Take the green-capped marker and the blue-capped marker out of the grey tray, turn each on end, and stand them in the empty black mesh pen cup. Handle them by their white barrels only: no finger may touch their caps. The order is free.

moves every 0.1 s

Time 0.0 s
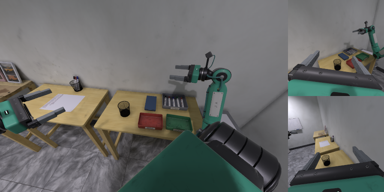C541 R540562374413514547546493588110e591639309 L412564318563507577574523437110e371624209

R500499499 L500499499
R501503500499502499500
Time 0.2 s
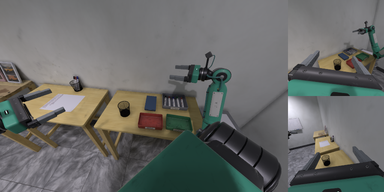C541 R540562375413514547546493588110e591639309 L412564318563507577574523437110e371624209

R503510502498505497500
R506519504497509494500
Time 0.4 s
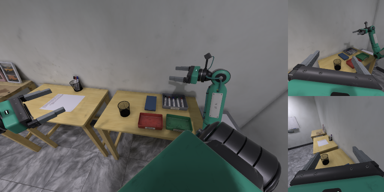C541 R541565375416517551550494586110e591639307 L412564318563507577574523437110e371624209

R509527507494513492493
R512532509492516491500
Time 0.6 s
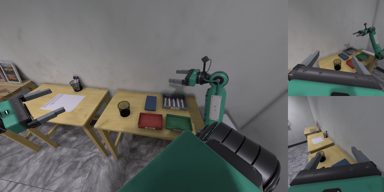C541 R544572378423525558559495580103e593640303 L412564318563507577574523437110e371624209

R513535509491519490488
R513535509489520490500
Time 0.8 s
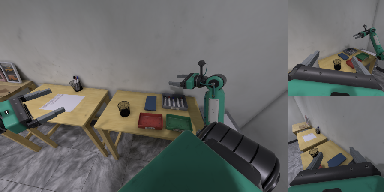C541 R546580380435535567570495571091e595641299 L412564318563507577574523437110e371624209

R513533509488520490487
R514533509487520491500
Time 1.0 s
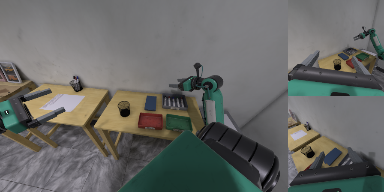C541 R549587382448546572580496560078e597640296 L412564318563507577574523437110e371624209

R514533507487520492488e505498498
R513532506487520494500e503498501
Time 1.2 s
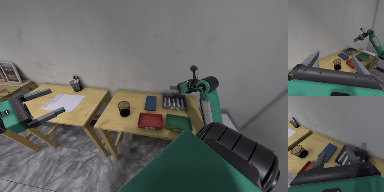C541 R552595384462556574588497548066e599640295 L412564318563507577574523437110e371624209

R512531506486520495494e504496504
R512532505486520495500e505494506 L500499498
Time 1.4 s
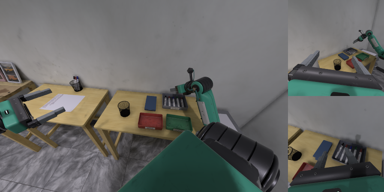C541 R555602386475565572594499534060e599639296 L412564318563507577574523437110e371624209

R512533504486520496500e515487506
R511534503485520497500e525479507
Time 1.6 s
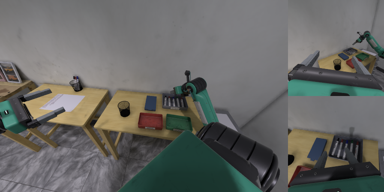C541 R557610387488573567598499519060e602637297 L412564318563507577574523437110e371624209

R511534502485520499500e527474509
R509534501486519500500e524474509
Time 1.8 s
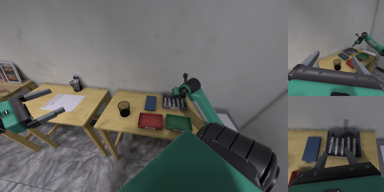C541 R560617388498580560600500504060e608631298 L412564318563507577574523437110e371624209

R507533500487517500500e521476510
R504527499490513501500e516480509
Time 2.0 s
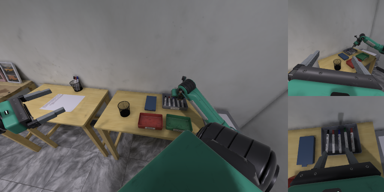C541 R561625388505585552600500492060e613626300 L412564318563507577574523437110e371624209

R502519497493509501500e509488506
R501510497496505500500e504493504
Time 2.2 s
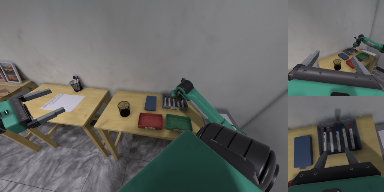C541 R561628388507587548599500486060e615623301 L412564318563507577574523437110e371624209

R500503498499502500500e501497502
hold
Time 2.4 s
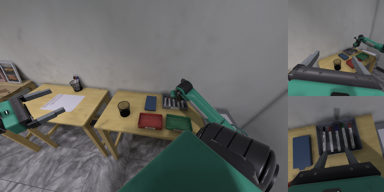C541 R561629388508588548599500485060e615623301 L412564318563507577574523437110e371624209

hold
R500498499
hold
R500498499
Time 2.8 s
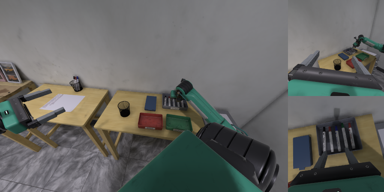C541 R561629388507588548599500485060e615623301 L412564318563507577574523437110e371624209

R500497498
hold
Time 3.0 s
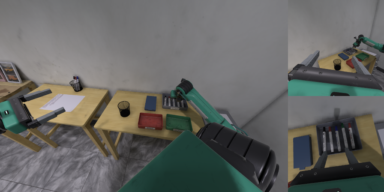C541 R561628387507587548599500485060e615623301 L412564318563507577574523437110e371624209

hold
R501500500500500500468
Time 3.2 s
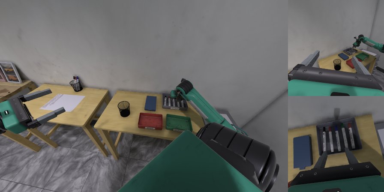C541 R561628387507587548599500485060e615623301 L412564318563507577574523437110e371624209

R503503504e507492502
R506509509e512485502
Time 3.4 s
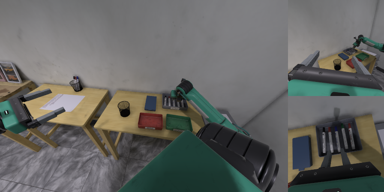C541 R562630389507588548599500485028e617621302 L412564318563507577574523437110e371624209

R508518513e508491499
R509526514501501500500e501501496
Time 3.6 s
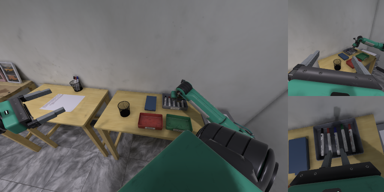C541 R564635392508588548599500485028e619619301 L412564318563507577574523437110e371624209

R507528510
R503527504
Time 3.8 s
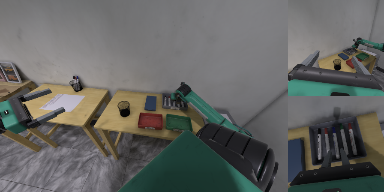C541 R565641394508587548599500484028e618620300 L412564318563507577574523437110e371624209

R501523500
R500518499
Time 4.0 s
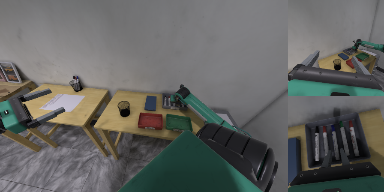C541 R565646395508587548599500484028e618622298 L412564318563507577574523437110e371624209

R500514499
R500511499
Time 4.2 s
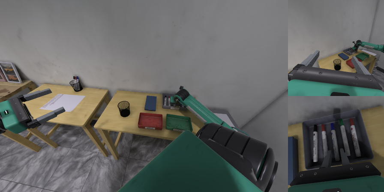C541 R565649395508587548599500484028e617623297 L412564318563507577574523437110e371624209

R500509499
R500507499
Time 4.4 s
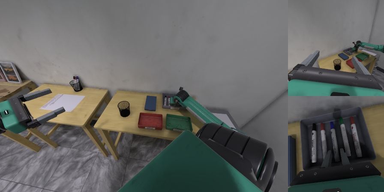C541 R565651395508587548599500484028e617623296 L412564318563507577574523437110e371624209

hold
hold
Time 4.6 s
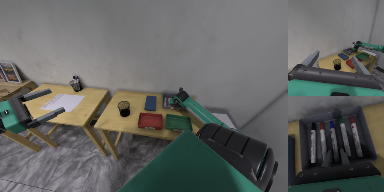C541 R566652395508587548599500484028e617624296 L412564318563507577574523437110e371624209

R500499499500500500472
hold
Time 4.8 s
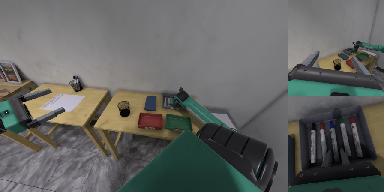C541 R566652395508587548599500484018e617624296 L412564318563507577574523437110e371624209

hold
hold
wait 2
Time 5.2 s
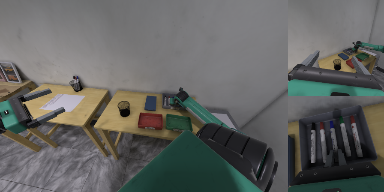C541 R566652395508587548599500484015e617624296 L412564318563507577574523437110e371624209

R499490499
R498480499500501501500
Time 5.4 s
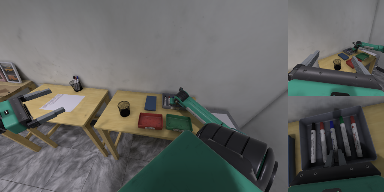C541 R565651395508587548599500484015e617623296 L412564318563507577574523437110e371624209

R495468499501502505500
R490459498503503510500
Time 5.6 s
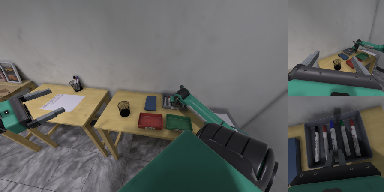C541 R564644395506587549598503483015e617623298 L412564318563507577574523437110e371624209

R482453497503505514500
R475451496502506518500
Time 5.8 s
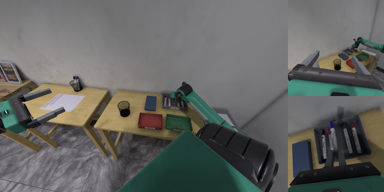C541 R561635394498586551597514479015e615624299 L412564318563507577574523437110e371624209

R467453496500506520500
R460458494498506521500
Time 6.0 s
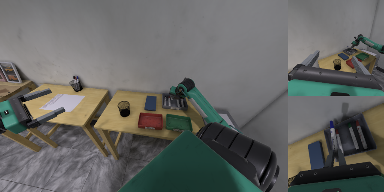C541 R554624393488585551593528475015e611626303 L412564318563507577574523437110e371624209

R455462492496506522500
R453466491493505523500
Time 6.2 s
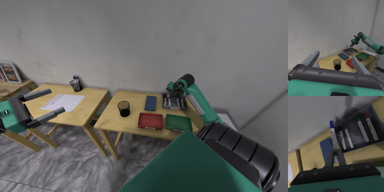C541 R544616392476583550585542470015e606628309 L412564318563507577574523437110e371624209

R452470491490505523500e481497528
R451474490488504522500e486491527
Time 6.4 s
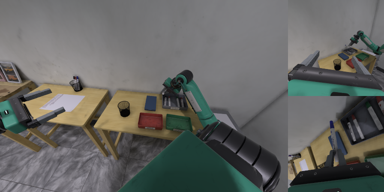C541 R534610390464582545576554463015e601628315 L412564318563507577574523437110e371624209

R452478489485504520500e489488527
R451480489483504518500e482492528
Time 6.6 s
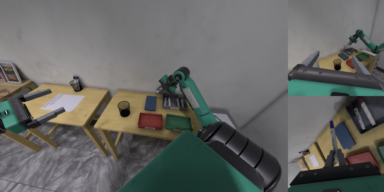C541 R523605388453580538566560455015e598626321 L412564318563507577574523437110e371624209

R452482488481503516500e480491528
R451484488479503515500e479490527
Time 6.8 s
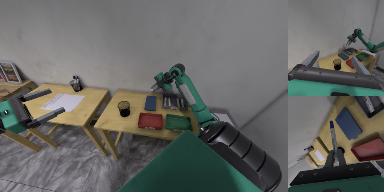C541 R512601385444578528557560444015e594624327 L412564318563507577574523437110e371624209

R453486488478503512500
R452487487477502510500e470493525
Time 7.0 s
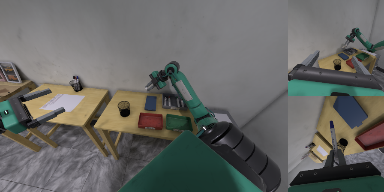C541 R502598383438576516550555433015e588622333 L412564318563507577574523437110e371624209

R451489487476502507500e471489525
R451490487475502505500
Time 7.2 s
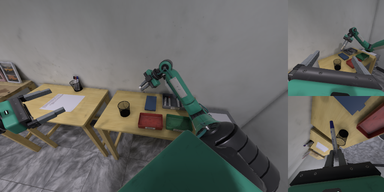C541 R492596381434575504546545424015e582620338 L412564318563507577574523437110e372624209

R450492486475501502500e461492523
R450495486476501500500e463489522
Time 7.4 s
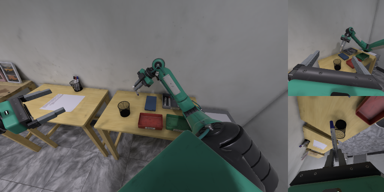C541 R481594378432573490545530416015e573618343 L412564318563507577574523437110e372624208

R454497488478501498500
R460499489481500497500
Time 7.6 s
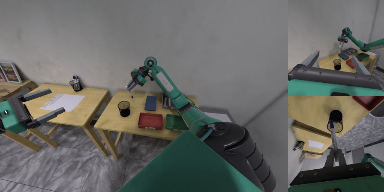C541 R471594375433571478545515412015e565616347 L413564318563507577574523437110e372624209

R469501491487500497500
R480502494492500498500
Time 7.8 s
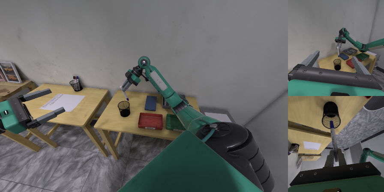C541 R463594373435570470545503411015e558615349 L413564318563507577574523437110e372624208

R492501497
R498500499499500500500
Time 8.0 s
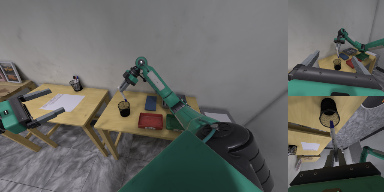C541 R461594373436569467545500411015e556615349 L413564318563507577574523437110e372624208

R501499499
hold
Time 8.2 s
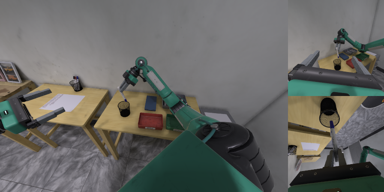C541 R461595373436569467545500411015e555615349 L413564318563507577574523437110e372624208

hold
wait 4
R494501496
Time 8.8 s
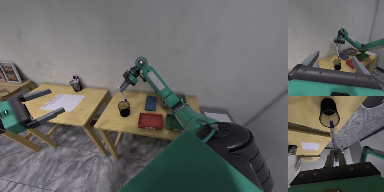C541 R461595373436569467545500411015e555615349 L413564318563507577574523437110e372624208

R488504494
R487515493
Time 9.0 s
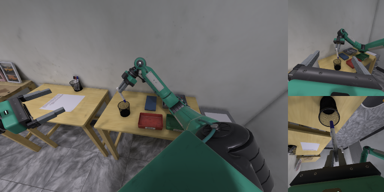C541 R458596372436569467545500411015e554616349 L413564318563507577574523437110e372624209

R490526494
R494533496
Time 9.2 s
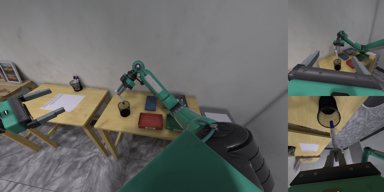C541 R456601371436569467545500411015e554618347 L413564318563507577574523437110e372624209

R498535498e504517486
R500535499
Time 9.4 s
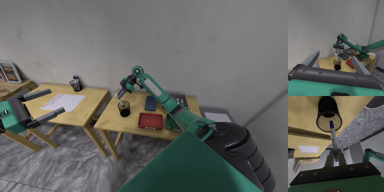C541 R455609371435569467545500411015e555622344 L413564318563507577574523437110e372624209

R501532499
R501526499
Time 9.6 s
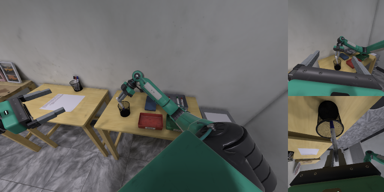C541 R455617371436569467545500411015e557625342 L413564318563507577574523437110e372624208

R501521499
R500516499
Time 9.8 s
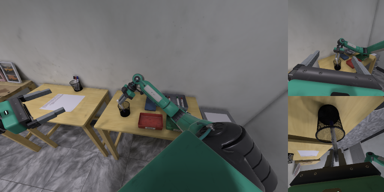C541 R455622371436569467545500411015e558626340 L413564318563507577574523437110e372624208

R500512499
R501509499
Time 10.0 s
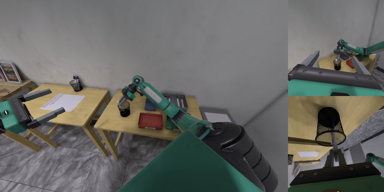C541 R455625371436569467545500411015e558627339 L413564318563507577574523437110e372624208

R501507499
hold
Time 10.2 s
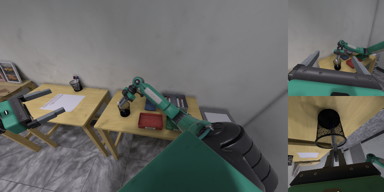C541 R455626371436569467545500411015e559628339 L413564318563507577574523437110e372624208

hold
R500499499
hold
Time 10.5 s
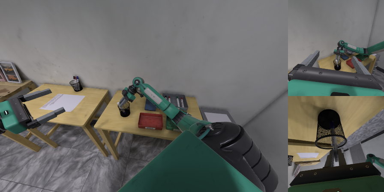C541 R455627371436569467545500411015e559628339 L413564318563507577574523437110e372624209

R500499499500500500519
R501499499
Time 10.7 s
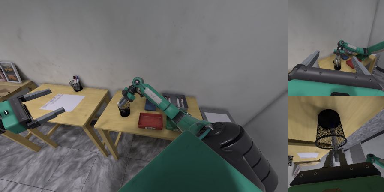C541 R455627371436569467545500411029e559628339 L413564318563507577574523437110e372624209

hold
hold
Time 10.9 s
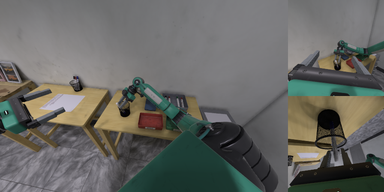C541 R455627371436569467545500411034e559628339 L413564318563507577574523437110e372624209

R501498500
R504495501
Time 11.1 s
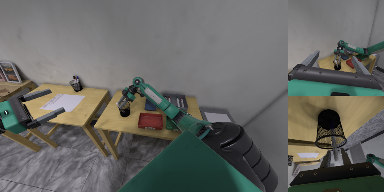C541 R456626371436569467545500411034e559628339 L413564318563507577574523437110e372624209

R510491503501501501500
R520486507505500502500e513497500
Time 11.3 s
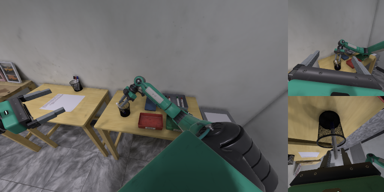C541 R458624372435569469544502410034e561627339 L413564318563507577574523437110e372624208

R531483510510500502500e523495499
R540484511516500503500e537494496
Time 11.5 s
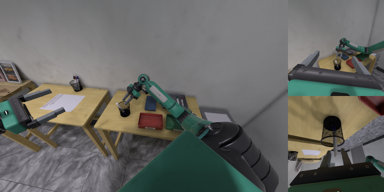C541 R466620374434571475544511411034e566626338 L413564318563507577574523437110e372624208

R547487512522499504500e547493490
R549491512525499502500e550492485 L501499499
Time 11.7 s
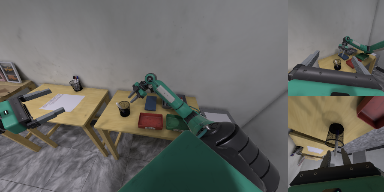C541 R476618377432572488545528415034e576625336 L413564318563507577574523437110e372624208

R549495511525499500500e550490483
R548498510525498497500e548488481
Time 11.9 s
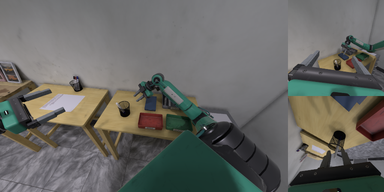C541 R487617380433574501546543422034e587623332 L413564318563507577574523437110e372624209

R547500510525498495500e545486480
R547501509524497492500e542484479
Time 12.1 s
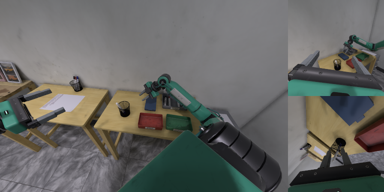C541 R497618382436575514549555432034e598620328 L412564318563507577574523437110e372624209

R548503509523497489500
R548503509521497487500
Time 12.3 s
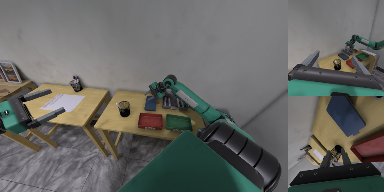C541 R508619384442577526556561444034e607616323 L412564318563507577574523437110e371624209

R549504508520497485500
R549505507518496483500
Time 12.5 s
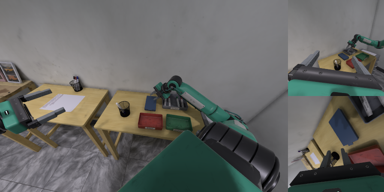C541 R518620386451579536565561454034e614612318 L412564318563507577574523437110e371624209

R551506507517496481500
R552507508514496479500
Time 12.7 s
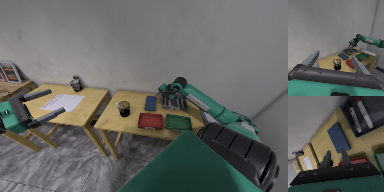C541 R529621388461581544575556464034e620609312 L412564318563507577574523437110e371624209

R554508507512495478500
R556510507509495477500
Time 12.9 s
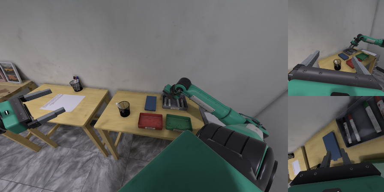C541 R541623390472582550585545472034e624607308 L412564318563507577574523437110e371624209

R557512506506495476500
R558514506503494476500
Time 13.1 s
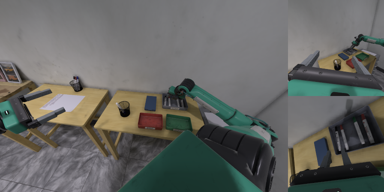C541 R553626391485584552593530477034e628604303 L412564318563507577574523437110e371625209

R557517506501494477500
R551520505499495481500
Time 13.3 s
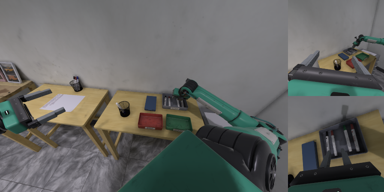C541 R565629393496586552597515482034e630602299 L412564318563507577574523437110e371625209

R542521503497496485500
R527519501497497489500
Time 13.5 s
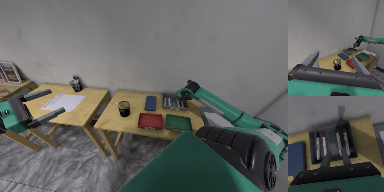C541 R573634394503587549599505485034e632601297 L412564318563507577574523437110e371625209

R514514500499498493500
R506508499499500496500
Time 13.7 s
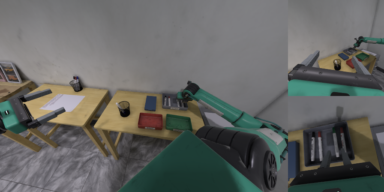C541 R575637394506587549599501486034e632600296 L412564318563507577574523437110e371624209

hold
R500499499500500500500
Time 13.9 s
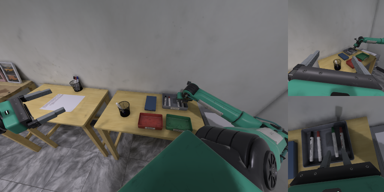C541 R576638394507587548599500486034e632600297 L412564318563507577574523437110e371625209

hold
hold
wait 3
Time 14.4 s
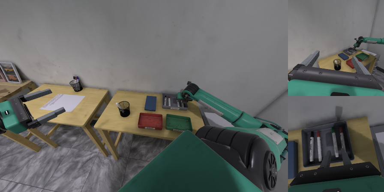C541 R576638394507587548599500486034e632600296 L412564318563507577574523437110e371625209

R498498499
hold
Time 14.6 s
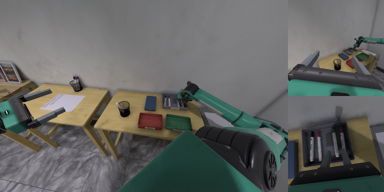C541 R575637394507587548599500486034e632600297 L412564318563507577574523437110e371625209

hold
hold
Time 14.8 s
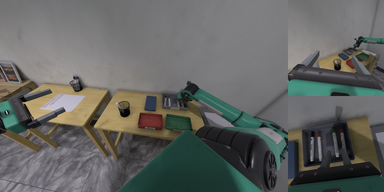C541 R575637394507587548599500486034e632600297 L412564318563507577574523437110e371625209

R500504502500500500494
R500509505e500496506
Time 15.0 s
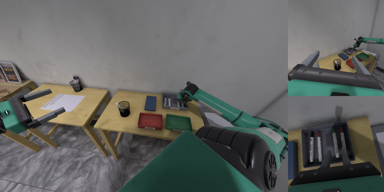C541 R575639395507587548599500486028e632600297 L412564318563507577574523437110e371624209

R500515505
R499519502
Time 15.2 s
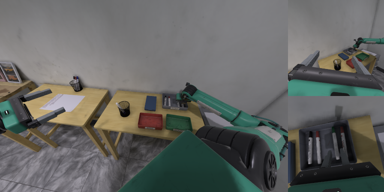C541 R575643396507587548599500486028e632599298 L412564318563507577574523437110e371624209

R499518500
R500515498
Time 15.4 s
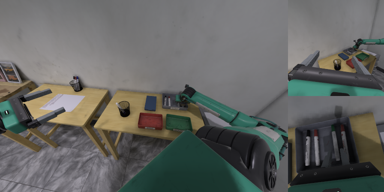C541 R575647396507587548599500486028e632600298 L412564318563507577574523437110e371624209

R500512498
R500510498
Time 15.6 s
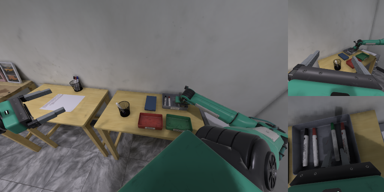C541 R575650396507587548599500486028e631601298 L412564318563507577574523437110e371624209

R500507499
R500506499
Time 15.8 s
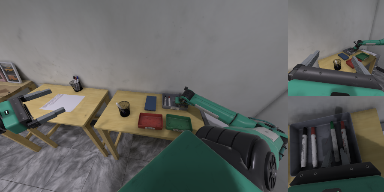C541 R575652396507587548599500486028e631602298 L412564318563507577574523437110e371624209

hold
hold
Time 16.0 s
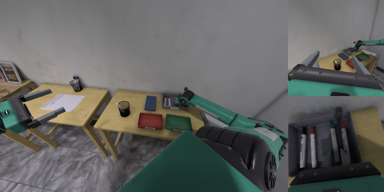C541 R575652396507587548599500486028e631602298 L412564318563507577574523437110e371624209

R500498499501500500472
hold
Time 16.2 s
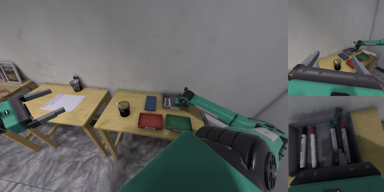C541 R575652396507587549599500486015e631602297 L412564318563507577574523437110e371624209

hold
hold
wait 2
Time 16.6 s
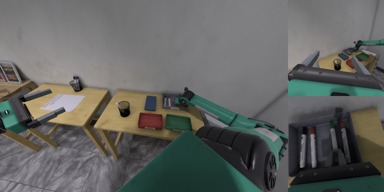C541 R575652396507587549599500486015e631602297 L412564318563507577574523437110e371624209

R499490499
R498480499500500501500e502493504
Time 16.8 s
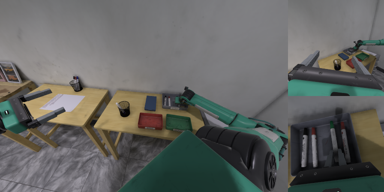C541 R575649396507587549599500486015e631602297 L412564318563507577574523437110e371624209

R494468499501502505500
R489458499503504510500
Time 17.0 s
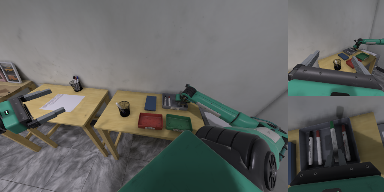C541 R573642396503587550599506484015e632601297 L412564318563507577574523437110e371624209

R480452498503505514500
R471451497502505517500e494505508
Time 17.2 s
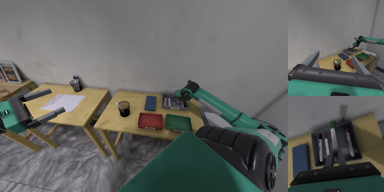C541 R568631396495585552596517480015e631603297 L412564318563507577574523437110e371624209

R463454497500506520500e493504514
R457458496498506522500e491503519
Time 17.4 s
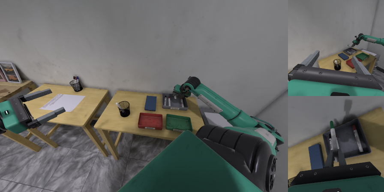C541 R560622395484584552591532476015e629604300 L412564318563507577574523437110e371624209

R453463494495505522500
R450467493493505522500
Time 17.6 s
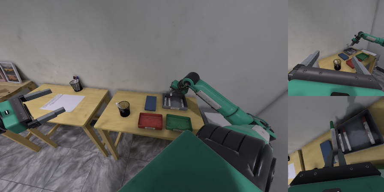C541 R549614394473583549584545471015e627604305 L412564318563507577574523437110e371624209

R447471493490505523500
R446474492488505523500
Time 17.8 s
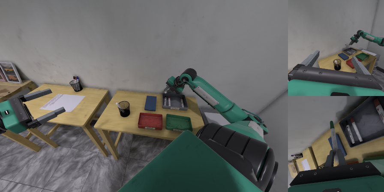C541 R538609393460581544574556463015e624603311 L412564318563507577574523437110e371624209

R446477491485505521500e489483532
R447480491482504519500
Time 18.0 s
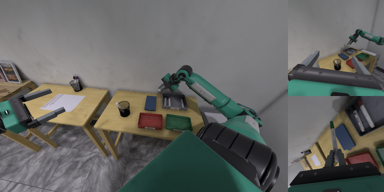C541 R526604391450579536564561453015e622600318 L412564318563507577574523437110e371624209

R448483491480503517500
R448484490480502515500
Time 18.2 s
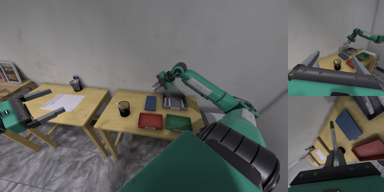C541 R515601389441577525555561443015e620594325 L412564318563507577574523437110e371624209

R455487491481502511500e484477530
R461490492482502509500e474499527
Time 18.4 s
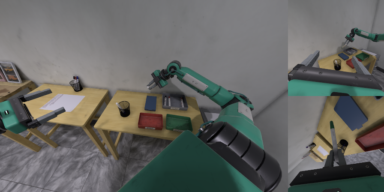C541 R506598387436576515550556434015e616589332 L412564318563507577574523437110e372624209

R462491492481502507500e462522526
R455491491478502506500
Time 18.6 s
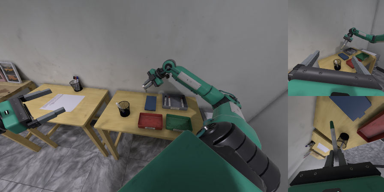C541 R497596386432574505546547425015e609593337 L412564318563507577574523437110e371624209

R448490490476501504500
R445492489475501501500
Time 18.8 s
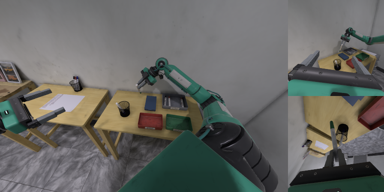C541 R485595384431572491544533417015e597599344 L412564318563507577574523437110e371624209

R446494488476501499500
R451496489479500498500
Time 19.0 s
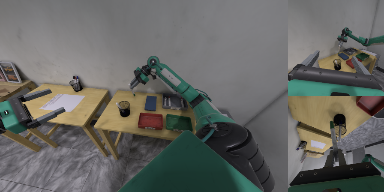C541 R474594382432570479544517412015e583601350 L413564318563507577574523437110e372624208

R459499490483500497500
R471501493488500497500
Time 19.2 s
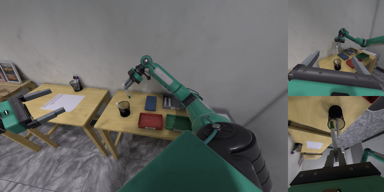C541 R466594380434569470545505411015e573603353 L413564318563507577574523437110e372624208

R482501495493500498500
R492500498497500499500
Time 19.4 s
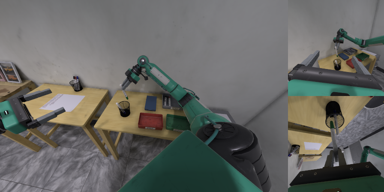C541 R463595379434568467545500411015e568603354 L413564318563507577574523437110e372624208

hold
hold
hold
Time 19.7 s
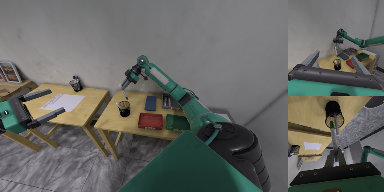C541 R462595380435568467545500411015e567603354 L413564318563507577574523437110e372624208

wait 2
R501499499
hold
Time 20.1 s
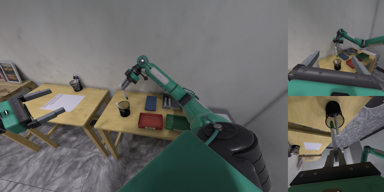C541 R463595380435568467545500411015e567603354 L413564318563507577574523437110e372624208

R501499499
hold
hold
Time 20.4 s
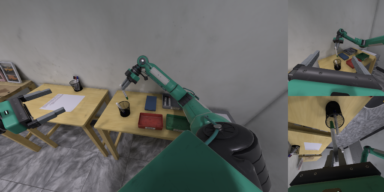C541 R463595380434568467545500411015e567603354 L413564318563507577574523437110e372624208

R493499495
R487502492
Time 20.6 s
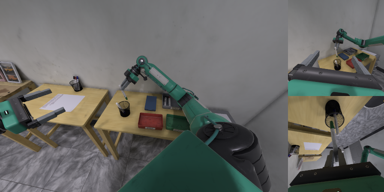C541 R461595379435568467545500411015e566603354 L413564318563507577574523437110e372624208

R484513491
R486524492e491516494
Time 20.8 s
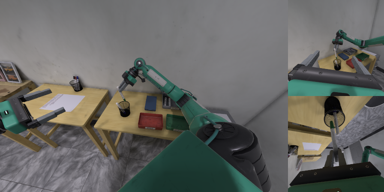C541 R457599377435568467545500411015e565604354 L413564318563507577574523437110e372624209

R492532495
R497536498
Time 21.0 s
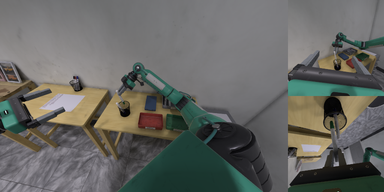C541 R456606376435568467545500411015e564608352 L413564318563507577574523437110e372624209

R500535499
R501533498
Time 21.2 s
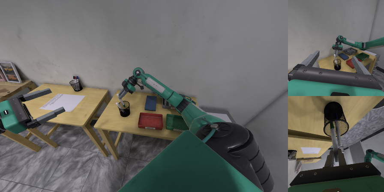C541 R456614376435568467545500411015e565611350 L413564318563507577574523437110e372624209

R501527498
R501522499
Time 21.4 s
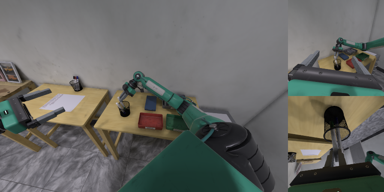C541 R456620376435568467545500411015e566613349 L413564318563507577574523437110e372624209

R500517499
R500513499
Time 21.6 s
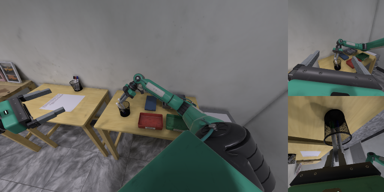C541 R456624376434568467545500411015e567615348 L413564318563507577574523437110e372624209

R500509499
R500507499
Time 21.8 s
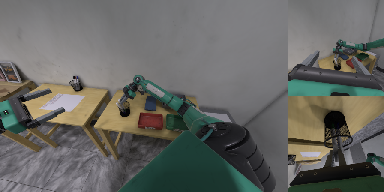C541 R456626376435568467545500411015e567615347 L413564318563507577574523437110e372624209

hold
R501500499
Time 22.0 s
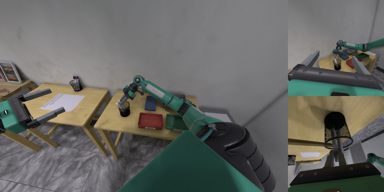C541 R456626376435568467545500411015e567616347 L413564318563507577574523437110e372624209

hold
hold
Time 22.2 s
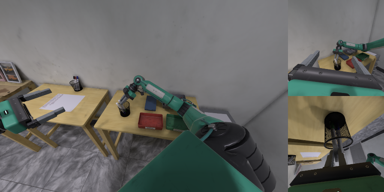C541 R456626376434568467545500411015e567616347 L413564318563507577574523437110e372624209

R500499499500500500519
hold
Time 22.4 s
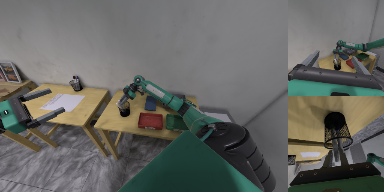C541 R456626376434568467545500411032e567616347 L413564318563507577574523437110e372624209

hold
hold
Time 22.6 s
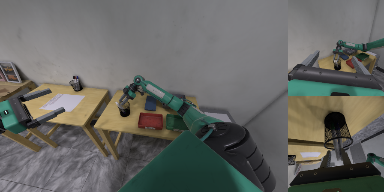C541 R456626376434568467545500411034e567616347 L413564318563507577574523437110e372624209

R501498499
R504495501
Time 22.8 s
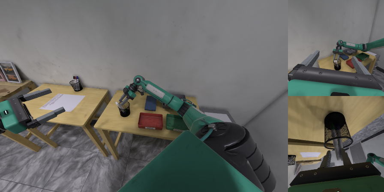C541 R456626376434568467545500411034e567616347 L413564318563507577574523437110e372624209

R508490503500500500540
R515481506500500500540
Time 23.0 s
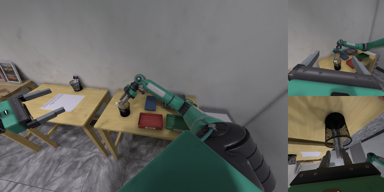C541 R458623377434568467545500411048e568615347 L413564318563507577574523437110e372624209

R520473509500500500540
R523464511500500500540
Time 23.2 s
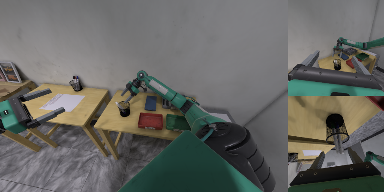C541 R463617380434568467545500411088e571612348 L413564318563507577574523437110e372624209

R523459511500500500533e506484507
R520459510
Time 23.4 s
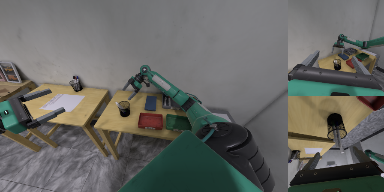C541 R468608382434568467545500411110e573609350 L413564318563507577574523437110e372624208

R516463507
R511471505
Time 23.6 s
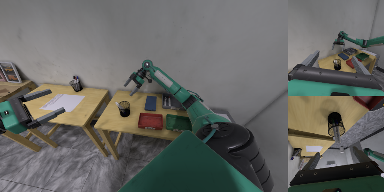C541 R471601384434568467545500411110e574605351 L413564318563507577574523437110e372624208

R507480503
R503490500
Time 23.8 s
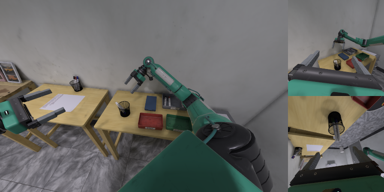C541 R472597385434568467545500411110e574603352 L413564318563507577574523437110e372624208

hold
hold
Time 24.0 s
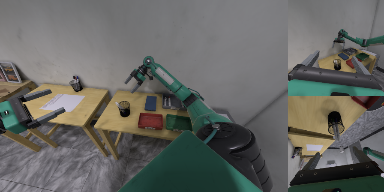C541 R472597385434568467545500411110e574603352 L413564318563507577574523437110e372624208

hold
hold
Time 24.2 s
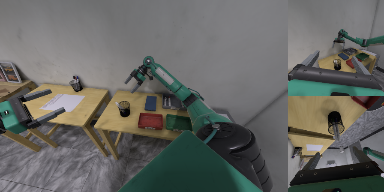C541 R472597385434568467545500411110e574603352 L413564318563507577574523437110e372624208

hold
hold
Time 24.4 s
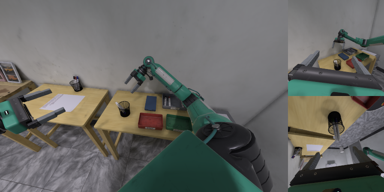C541 R472597385434568467545500411110e574603352 L413564318563507577574523437110e372624208

hold
hold
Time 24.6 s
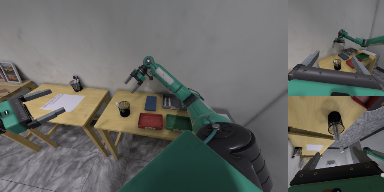C541 R472597385434568467545500411110e574603352 L413564318563507577574523437110e372624208

done
